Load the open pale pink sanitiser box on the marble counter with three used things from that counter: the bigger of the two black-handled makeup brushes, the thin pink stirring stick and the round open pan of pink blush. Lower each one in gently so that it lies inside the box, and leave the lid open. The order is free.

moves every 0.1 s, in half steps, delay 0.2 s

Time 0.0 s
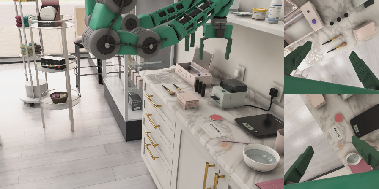C524 R581587544501600504600499504104e504561501 L573603648503600499458500409104e485562616

hold
B500500497
B499499491
B498499481
B498498470
B497497461
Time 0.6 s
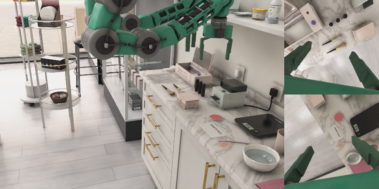C524 R581587542501600504600499502104e503561501 L574603646503600499456500410104e486562616

B496497452
B495496444
B495496436
B494495430
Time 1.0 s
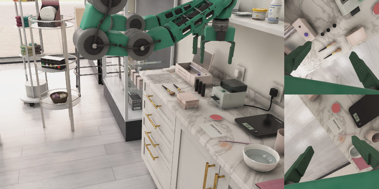C524 R579587527502600504600499490104e497561496 L584603630502600499446500416104e492562612

B494495424
B493495420
B493495417
B493495415
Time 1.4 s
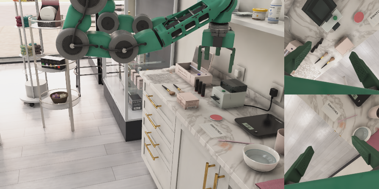C524 R571587501502600503595499470104e485561487 L597603601502600498430500429104e503562602

B493494414
B493494413
B493494415
B493495417
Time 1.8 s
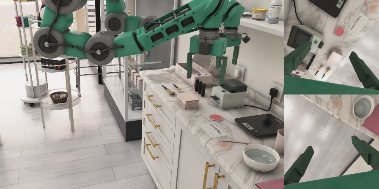C524 R555587473503600503586499448104e469561481 L605603564502600498415500448104e513562588

B493495423
B494496427
B494496434
B495496440
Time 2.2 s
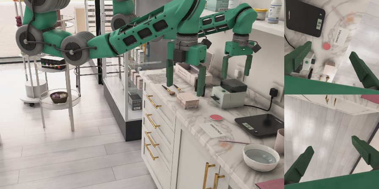C524 R534587451504600502571499430104e451561478 L603603528501600498405500469104e520562572

B496496448
B497497457
B497498466
B498498475
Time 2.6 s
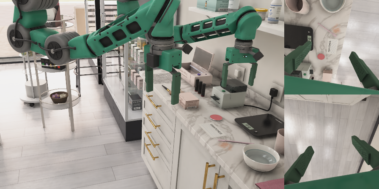C524 R516587438504600501559499419104e438561479 L597603503501600497401500485104e522562560

B499499486
hold
hold
hold
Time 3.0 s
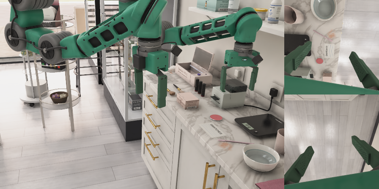C524 R508587434504600501554499416104e432561480 L593603494501600497400500491104e522562554

hold
hold
R500506500 L500506500
R500518500e500518500 L500518500e500518500
R500536500e500534500 L500536500e500534500
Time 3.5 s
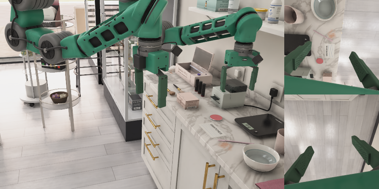C524 R509587435504600501554499416104e432561480 L594603494501600497400500491104e522562554

R500550500e500548500 L500550500e500548500
R500558500e498556501 L500556500e498552501
R500558500e500556500 L500556500e498554501
R500554500e500554500 L500554500e500552500
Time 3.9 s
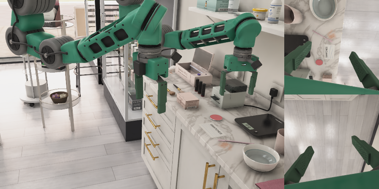C524 R509593435504600501554499416104e432567480 L594609494501600497400500491104e522567554

R500552500e500552500 L500550500e500552500
R500550500e500550500 L500550500e500552500
R500550500e500550500 L500550500e500552500
R500550500e500552500 L500552500e500550500
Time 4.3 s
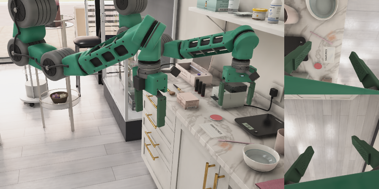C524 R509604435504600501554499416104e432577480 L594619494501600497400500491104e522578555

R500548500e500550500 L500548500e500548500
R500538500e500542500 L500538500e502544499
R500524500e500526500 L500524500e503532496
Re502514499
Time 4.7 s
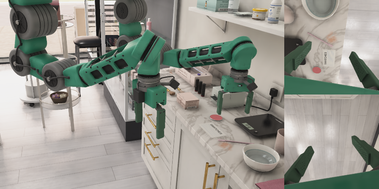C524 R509613435504600501554499416104e432587480 L593629494501600497400500491104e522587555

hold
R500500500
hold
hold
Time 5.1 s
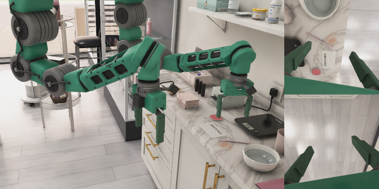C524 R509616435504600501554499416104e432590480 L594632494501600497400500491104e522592554

L508516507496478496460
L517534516488454490460
L521548523484436486460
L522550522481432485500
L525550519481432485460
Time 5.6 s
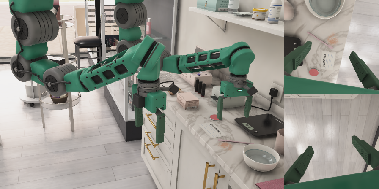C524 R509616435504600501554499416104e432590480 L595634496504600495403503478104e521595556

L528552520481432485460
L525552519483430484460
L524552517484432486460
L524554512484432486460
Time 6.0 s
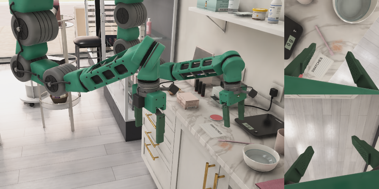C524 R509616435504600501554499416104e432590480 L600644500518598488422506437076e515606562

L526554512483432484465
L522556509484438486500
L521556507487450488500
L518552504492470493500
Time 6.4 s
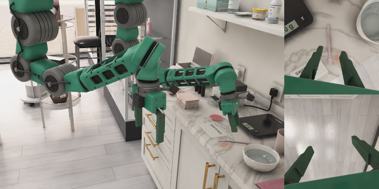C524 R509616435504600501554499416104e432590480 L604654503533594489458504409040e510612566

L513544500
L506528499499496498500
hold
hold
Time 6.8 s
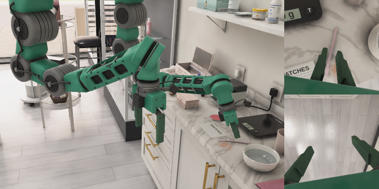C524 R509616435504600501554499416104e432590480 L608664504540591492480500402023e508615567

L500500500
hold
L502508499500502500500
L501520497
L501526497498502501500
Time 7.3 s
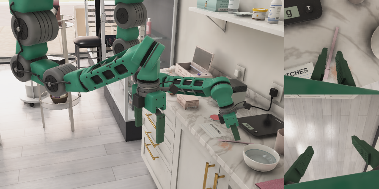C524 R509616435504600501554499416104e432590480 L608665503540591493481500402023e508615566

L499524498
L500516500
hold
hold
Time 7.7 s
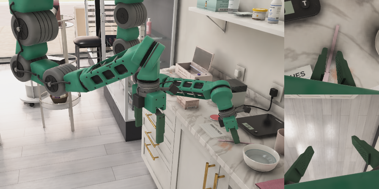C524 R509616435504600501554499416104e432590480 L608670503540591492480500402023e508616567

hold
L499502498500500500478
hold
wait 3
L502502499
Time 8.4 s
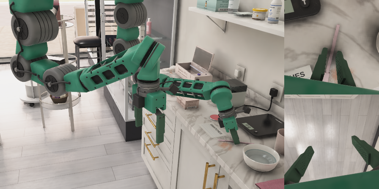C524 R509616435504600501554499416104e432590480 L608670503540591492480500402021e508616567

hold
hold
L500488500
L498466501
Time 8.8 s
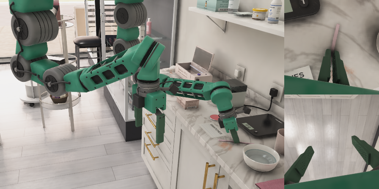C524 R509616435504600501554499416104e432590480 L608670503540591492480500402007e508616566

L500440500
L500420500
L500420500
L500434500
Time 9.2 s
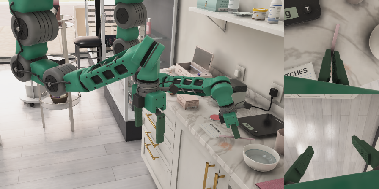C524 R509616435504600501554499416104e432590480 L608663503540591491480499402007e508615566

L498462501
L500482500
hold
hold
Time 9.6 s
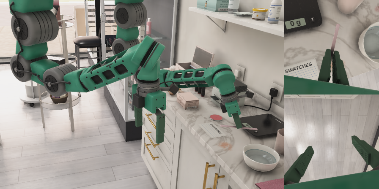C524 R509616435504600501554499416104e432590480 L608652503540591491480499402007e510613566

hold
L499486521499494498500
L499468543499486498500
L498450572498474496500
L497444591496466497500
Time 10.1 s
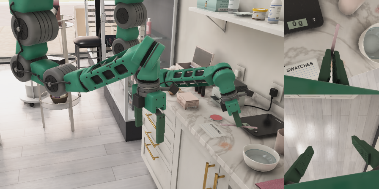C524 R509616435504600501554499416104e432590480 L608650505541591492482499402007e509613566

L493448606496464497500
L490458619496462497500
Re500502500 L487472625498462496500e455498540
L486482628498460496500
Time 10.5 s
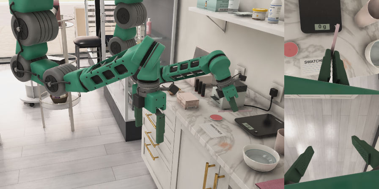C524 R509616435504600501554499416104e432590480 L607640522544590498503497400007e505613571

L484492629498460496500
L485496631496460497500
L484498629496460497500
L483496632498460496500
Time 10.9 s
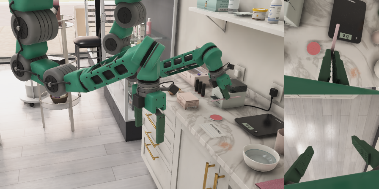C524 R509616435504600501554499416104e433591480 L604637546545589508528494404007e496613578

L483498632498460496500
L485498631497462495500
L487498630497462495500
L487498630497460495500
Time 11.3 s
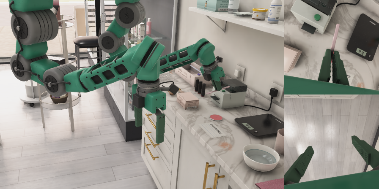C524 R509616435504600501554499416104e433591480 L600636570544588517551491414007e488614582

L487500630498460496500
L489500629496460497500
L490500628496462497500
L491500630497460495500
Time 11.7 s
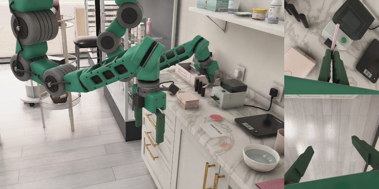C524 R509616435504600501554499416104e433591480 L597636595542587525570487430007e483615582

L491502630498462496500
L491504630498460496500
L493504629496462497500
L495504628497462495500
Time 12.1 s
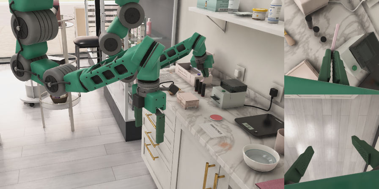C524 R508616435504600501554499416104e433591480 L595636619536587533585483450007e485615581

L497504627497462495500
L498504629497460495500
L498504629498460496500
L495504628498462496500
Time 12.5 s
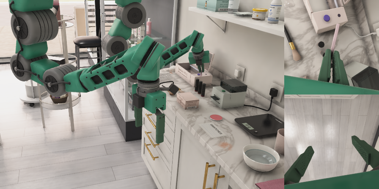C524 R508616435504600501554499416104e433591480 L593637643530587539594480473007e492616583

L494506626496462497500
L496504625496462496500
L497504627497462495500
L498506624497462495500
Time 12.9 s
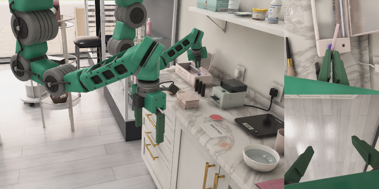C524 R508616435504600501554499416104e433591480 L592638667521588543597477498007e503615590

L500518616498468496500
L506532600499476498500
L512556568499486498500
L518572536
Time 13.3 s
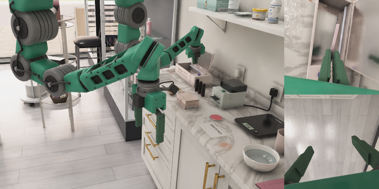C524 R509616435504600501554499416104e433591480 L591640690513588545595475521007e513611601

L521584514
L521580505
L520568504
L516556501
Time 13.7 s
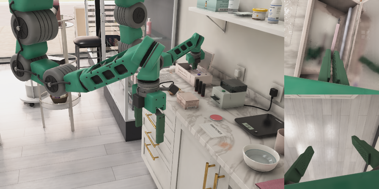C524 R509616435504600501554499416104e433591480 L594653698511588545593475526007e517611606

L512542501
L509528500500500500510
L504514500500500500509
hold
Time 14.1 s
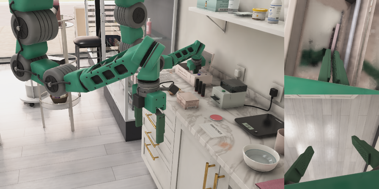C524 R509616435504600501554499416104e433591480 L596663698512588546593474525007e518612607

hold
hold
hold
L500502500
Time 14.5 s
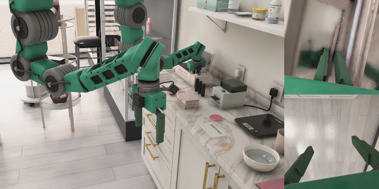C524 R509616435504600501554499416104e433591480 L597664698512588546593474525017e518612607

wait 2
L495478498
L489450496
L482418496503506501500
L479406488501514502540
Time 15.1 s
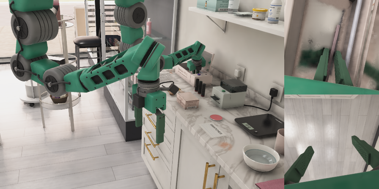C524 R509616435504600501554499416104e433591480 L596662698512588546593475525016e518612607

L475402468500524504540
L476412443501532506540
L481440409502536508540
L487470386502538508540
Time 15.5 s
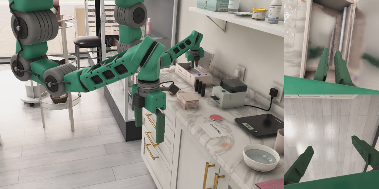C524 R509616435504600501554499416104e433591480 L592645694515588545596476515016e515611605

L490490373502538508540
L491492370502538508540
L491492370500540509540
L493492369499540507540
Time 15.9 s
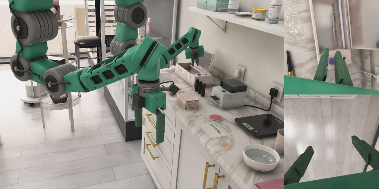C524 R509616435504600501554499416104e433591480 L590639673522588542598480491017e506614595

L493496369499540507540
L493496367501538506540
L496500368502538508534
L499500369502538508500
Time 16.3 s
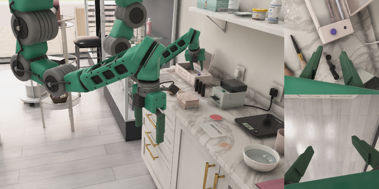C524 R509616435504600501554499416104e433591480 L589637649528589536593485466049e495616585

L501502369502540508500
L503504369501540506500
L504508366499540507500
L507510367499538507500
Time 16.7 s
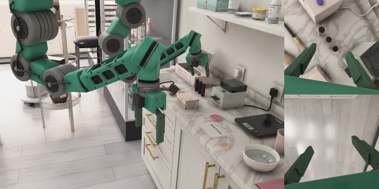C524 R509616435504600501554499416104e433591480 L589637624532590531582490444079e485615580

L511512367500540509500
L511514367502540508500
L513516366501540506500
L514518368501538506500
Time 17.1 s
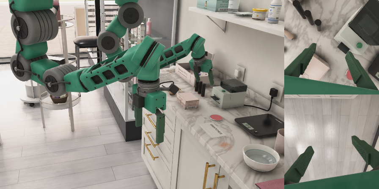C524 R509616435504600501554499416104e433591480 L591639600534591523566494425079e481615581

L515522369501540506500
L516526371501540506500
L518542384499538507500
L519562403499536507500
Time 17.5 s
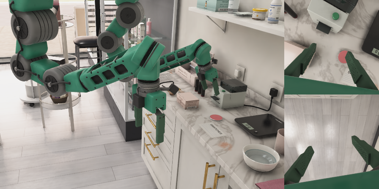C524 R509616435504600501554499416104e433591480 L594642575535592515545498411079e483615583

L520580434501532506500
L519586461500526504500
L517578485499516503500
L513558495
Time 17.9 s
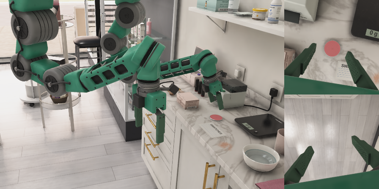C524 R509616435504600501554499416104e433591480 L598654559534594509524500403079e489617582

L509532500
hold
hold
hold
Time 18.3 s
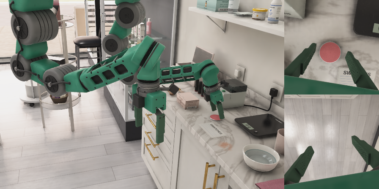C524 R509616435504600501554499416104e433591480 L600663558533594506519500402079e490618581

L501512502
L501524502
L498530501
L500522500502500499500
hold
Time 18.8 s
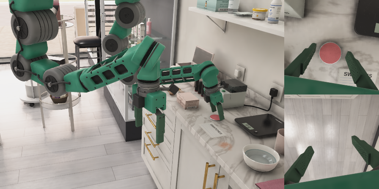C524 R509616435504600501554499416104e433591480 L600665558533594506519500402079e489619581

hold
L500504500500498500460
L500504500500498500460
L500504500500500500460
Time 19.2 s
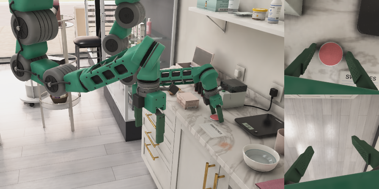C524 R509616435504600501554499416104e433591480 L600668558534594507519500402078e489619582

hold
hold
L500502500500500500460
L500498500500500500460
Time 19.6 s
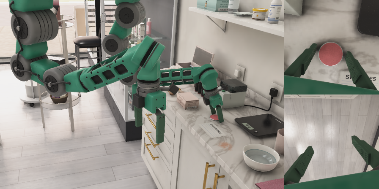C524 R509616435504600501554499416104e433591480 L600668558534594507520500402072e489619582

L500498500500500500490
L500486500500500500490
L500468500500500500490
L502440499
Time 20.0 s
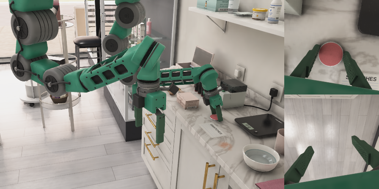C524 R509616435504600501554499416104e433591480 L600668558533594507520500402062e489619582

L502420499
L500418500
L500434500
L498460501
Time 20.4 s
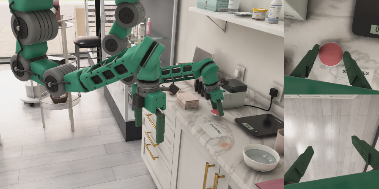C524 R509616435504600501554499416104e433591480 L600659558534594507520500402063e490618581

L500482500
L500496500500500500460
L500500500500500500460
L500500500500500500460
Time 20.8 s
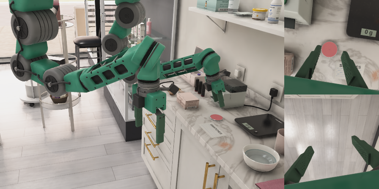C524 R509616435504600501554499416104e433591480 L600649558534594507520500402052e492616581

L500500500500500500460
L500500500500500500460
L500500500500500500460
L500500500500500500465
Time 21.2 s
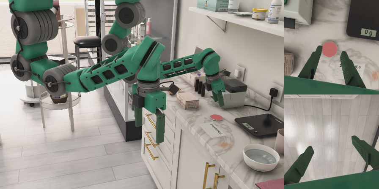C524 R509616435504600501554499416104e433591480 L600649558534594507520500402043e492616581

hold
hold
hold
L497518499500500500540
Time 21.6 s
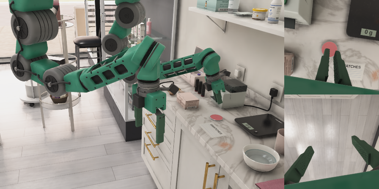C524 R509616435504600501554499416104e433591480 L600649558534594507520500402009e492616581

L496538500500500500540
L496556500501500502540
L500560500500500500540
L506550499500500500540
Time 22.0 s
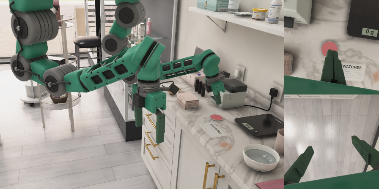C524 R509616435504600501554499416104e433591480 L600652558534594507520500402000e491617581

L504538500500500500540
L504520500500500500540
L503508501500500500540
L500502500498500501540
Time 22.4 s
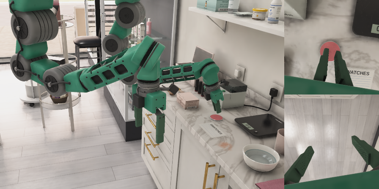C524 R509616435504600501554499416104e433591480 L600662558533594507520500402021e490618581

L500500500500500500540
hold
L500500500
hold
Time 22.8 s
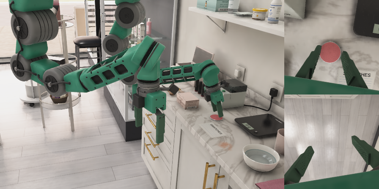C524 R509616435504600501554499416104e433591480 L600663558533594507520500402056e490619581

hold
L500512500
L501524502
L501530502
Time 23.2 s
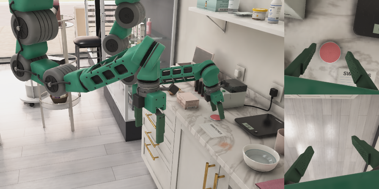C524 R509616435504600501554499416104e433591480 L600663558533594507520500402078e490619581

L501522502499500498500
L500512500
hold
hold
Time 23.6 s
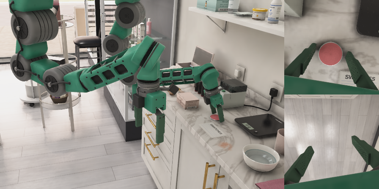C524 R509616435504600501554499416104e433591480 L601668558533594507520500402078e490619581

L497504499498500501460
L497504499498500501490
L497504499500500500460
L497504499501500502460
L497504499500500500460
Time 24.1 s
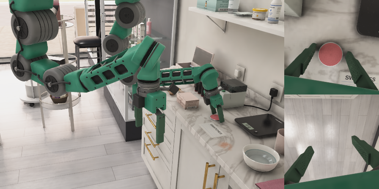C524 R509616435504600501554499416104e433591480 L601668558534594506520500402078e489619581

hold
hold
L500502500498500501460
L501498502500500500460
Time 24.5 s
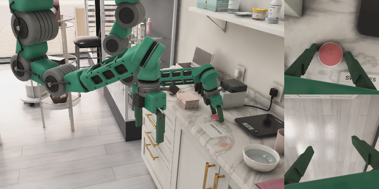C524 R509616435504600501554499416104e433591480 L600668558534594507520500402071e489619582

L501498502500500500490
L500496500500500500490
L500478500500500500490
L502454499
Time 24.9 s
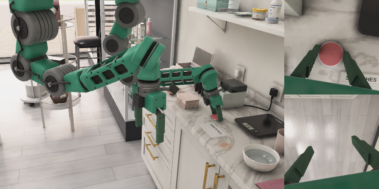C524 R509616435504600501554499416104e433591480 L600668558534594507520500402061e489619582

L502428499
L500416500
L500426500
L500446500
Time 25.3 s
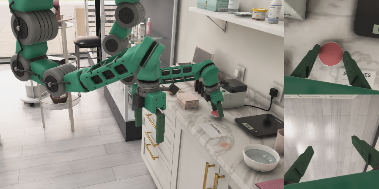C524 R509616435504600501554499416104e433591480 L600661558534594507520500402061e490618581

L500474500
L500488500
hold
hold
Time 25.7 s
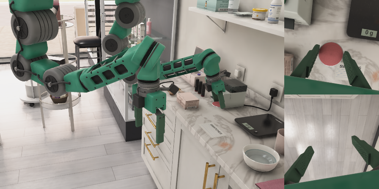C524 R509616435504600501554499416104e433591480 L600650558534594507520500402061e492617581

L498488519500498500500
L495472543
L492456573500496500500
L488452596500496500500
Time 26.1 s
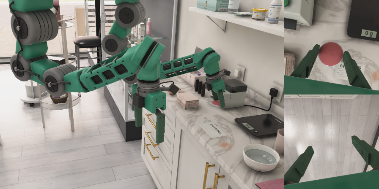C524 R509616435504600501554499416104e433591480 L600648560534594507520500402061e492617581

L482456612501494502500
L477464619501494502500
L471478620501494502500
L469486621500494500500
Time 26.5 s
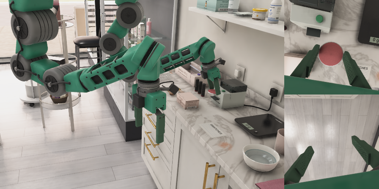C524 R509616435504600501554499416104e433591480 L597640578533594507523499403061e489615582

L466494620500494500500
L467494622503494501500
L470496623503494501500
L472496622503494501500
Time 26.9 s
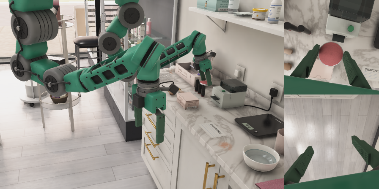C524 R509616435504600501554499416104e433591480 L591637600533594508526499404061e484614581

L475498624500494500500
L480498624500494500500
L483500627500494500500
L487500625503494501500
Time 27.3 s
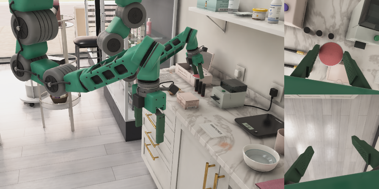C524 R508616435504600501554499416104e433591480 L585637624532594509530499405061e485614580

L490502626503494501500
L494500626502494499500
L499502626502494499500
L500502625502494499500
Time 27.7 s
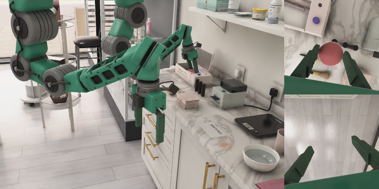C524 R509616435504600501554499416104e433591480 L582637648532594511533500406061e493613585

L503504626
L504506628500494500500
L506506627500494500500
L505504625502494499500
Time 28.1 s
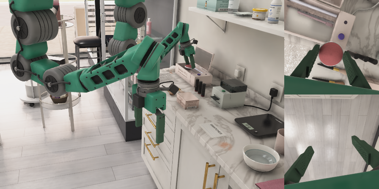C524 R509616435504600501554499416104e433591480 L582638671531594512536499407061e502611596

L507504624503494501500
L507506626503494501500
L508510623502494499500
L507516615502494499500
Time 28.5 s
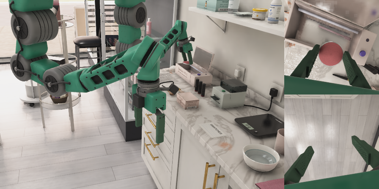C524 R508616435504600501554499416104e433591480 L582639695530594512540499408061e510606611

L503540586
L502564553502496499500
L503582519
L502584504
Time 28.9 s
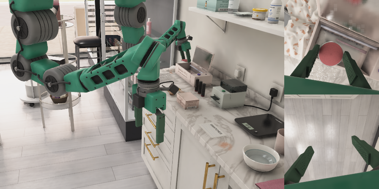C524 R509616435504600501554499416104e433591480 L582643715530594514542500409061e515599626

L504572498
L504560498
L504544498
L501532497500500500510
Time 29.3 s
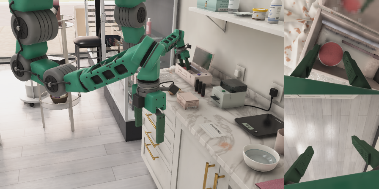C524 R509616435504600501554499416104e433591480 L582658717530594514543500410061e515601626

hold
L500506500
hold
hold
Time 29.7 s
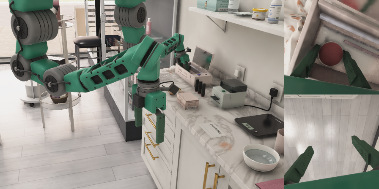C524 R509616435504600501554499416104e433591480 L582663716530594514543500410064e515602626

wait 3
L500476500
L500450500
L501418502502492499500
L499410498499484498460
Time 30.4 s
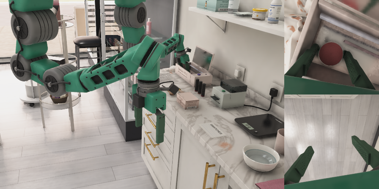C524 R509616435504600501554499416104e433591480 L582663716530594514543500410071e515602626

L491414482499472498460
L481430462498464496460
L469458437498458496500
L458484420498458496500
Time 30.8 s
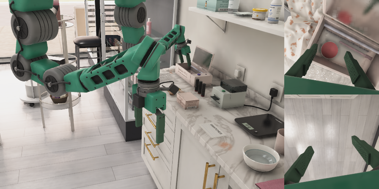C524 R509616435504600501554499416104e433591480 L582646716530594518551500414071e515601625

L453500412498458496463
L453506412498458496500e451536412
L453506412498456496500e451528415
L453506412498456496500e450524418
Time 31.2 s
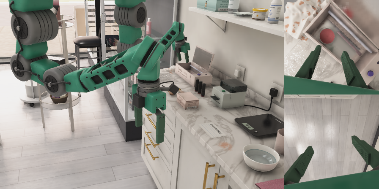C524 R509616435504600501554499416104e433591480 L575641703527593525573498431048e508609611

L453506412498458496500e449524421
L452506410498458496500e446518424
L453506412498458496500e445512427
L452506410498456496500e441508427
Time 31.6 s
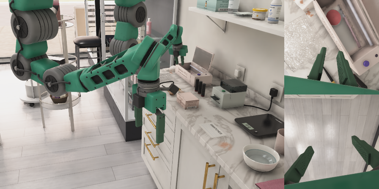C524 R509616435504600501554499416104e433590480 L567641686522592532589495454028e499614594

L451506411498456496500e436504431
L451506411498456496500e435500437
L451510411498458496500e433494442
L451516411498458496500
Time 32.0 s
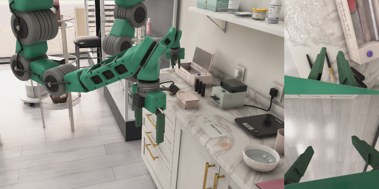C524 R509616435504600501554499416104e433591480 L558642669515592537598492481028e488616580

L452530417498458496500
L454548427498456496500
L465572453498456496500
L478584478498460496500
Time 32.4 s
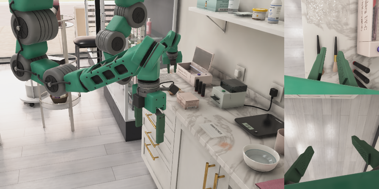C524 R509616435504600501554499416104e433591480 L549644652507592539599488508028e475614570

L490576498499474498500
L496558504
L498530505
L499514503
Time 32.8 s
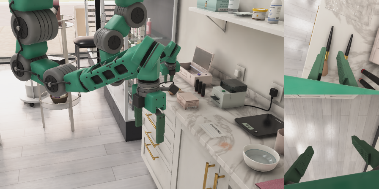C524 R509616435504600501554499416104e433591480 L544658646499592540593486533028e468615567

hold
hold
hold
L497516499499502498500
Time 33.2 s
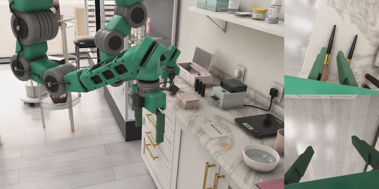C524 R509616435504600501554499416104e433591480 L544662647499592540593487534028e469616567

L496532500499504498500
L496540500
L498530501
L500516500
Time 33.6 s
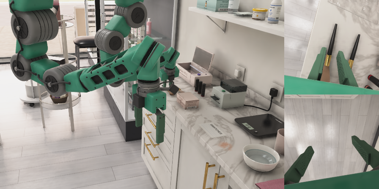C524 R509616435504600501554499416104e433591480 L543666647500592539594486532028e468616566

L500508500
hold
L500500500500500500472
hold
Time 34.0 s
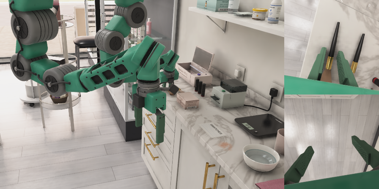C524 R509616435504600501554499416104e433591480 L543669647500592539594486532028e468616565

hold
hold
hold
hold
hold
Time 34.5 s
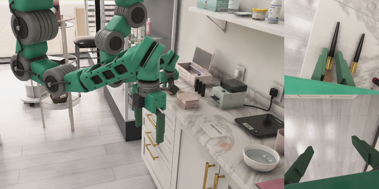C524 R509616435504600501554499416104e433591480 L543669647500592539594486532017e468616565

hold
L500496500
L500478500
L500454500
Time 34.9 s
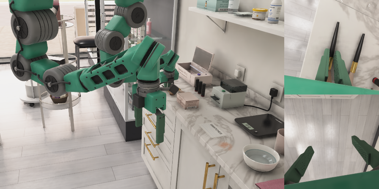C524 R509616435504600501554499416104e433591480 L543669647500592539594486532013e468616565

L501430502
L500418500
L500426500
L500446500
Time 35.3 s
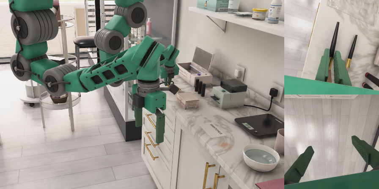C524 R509616435504600501554499416104e433591480 L543660647501592539594486532013e468615566

L500470500
L500488500
hold
hold
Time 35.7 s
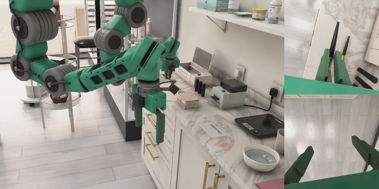C524 R509616435504600501554499416104e433591480 L543650647501592539594486532013e469614567

hold
L512488514500502500500
L526474529502504499500
L547456553501508497500
L559450564501510497500
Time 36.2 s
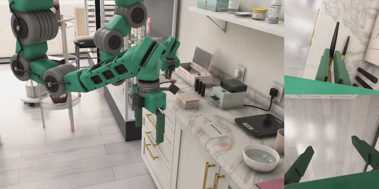C524 R508616435504600501554499416104e433591480 L544650647500592539594486532013e470614567

L568454578501510497500
L574462584501510497500
L576478589501510497500
L579488590501510497500
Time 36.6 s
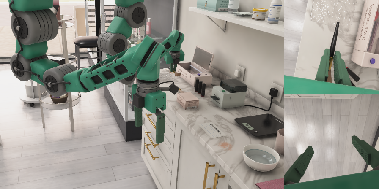C524 R509616435504600501554499416104e432591480 L554642659504592539595485526013e483616577

L579498590501512497500
L579500590502512495500
L581502589502512495500
L577506587502510495500
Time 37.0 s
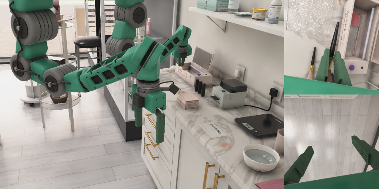C524 R509616435504600501554499416104e432591480 L568639676507592539597484520013e499615591

L574518579503510496500
L565534568503510496500
L549556545
L531570522501504497500
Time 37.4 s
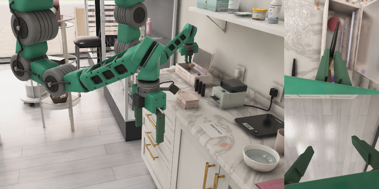C524 R509616435504600501554499416104e432591480 L582640693512591539597482513013e511611604

L517580507
L513580503
L512568501
L509554500
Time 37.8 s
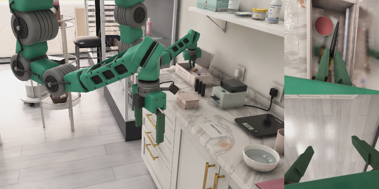C524 R509616435504600501554499416104e433591480 L589651699514591539598481510013e515611608

L507538501
L504528500500500500510
L503514501
hold
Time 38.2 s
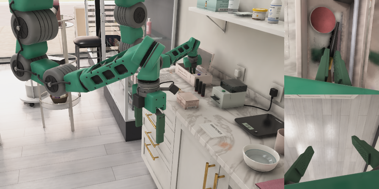C524 R509616435504600501554499416104e433591480 L591662700514591539598481510013e516612608

hold
hold
hold
hold
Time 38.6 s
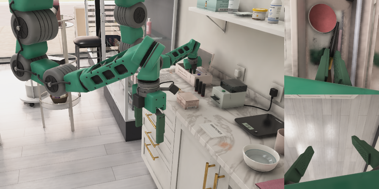C524 R509616435504600501554499416104e433591480 L591664700514591539598481510015e516612608

hold
L496476497
L492452497
L487420497
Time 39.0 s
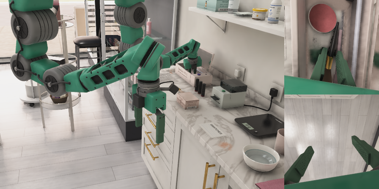C524 R509616435504600501554499416104e433591480 L591664700514591539598481510023e516612608

L480408496500502500540
L467398492501502502540
L448402486500506504540
L425416480502514513540
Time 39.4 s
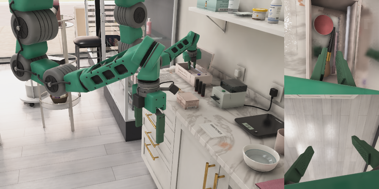C524 R509616435504600501554499416104e433591480 L589649699515591539598480509023e515611608

L406432473503526519540
L398450471505530524540
L402458473505530522539
L422470479503522519500
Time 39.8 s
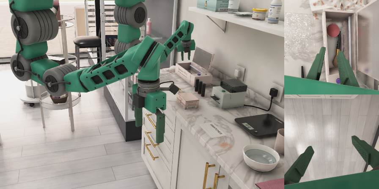C524 R509616435504600501554499416104e433591480 L574634695512591539599488497035e510611605

L446478487503516514500
Re500502500 L471490492e487490488
L487496497500504504500
hold
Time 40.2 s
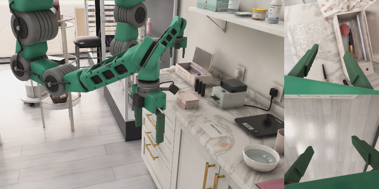C524 R509616435504600501554499416104e433591480 L561628691508591540599499483070e503611599

hold
hold
hold
hold
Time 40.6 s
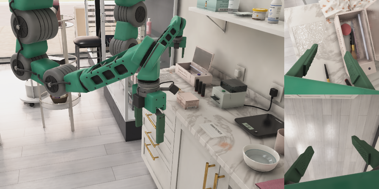C524 R509616435504600501554499416104e433591480 L560628691507591540598500483070e502610598

hold
hold
hold
hold
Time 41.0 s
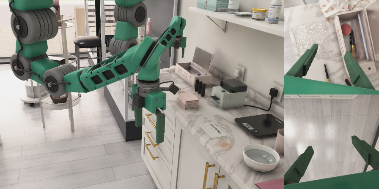C524 R509616435504600501554499416104e433591480 L560628690507591540598500483070e502610598

hold
hold
hold
hold
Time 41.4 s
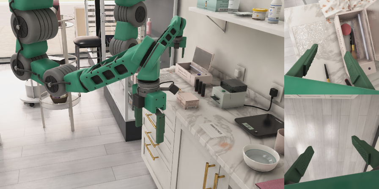C524 R509616435504600501554499416104e433591480 L560628690507591540598500483070e502610598

done
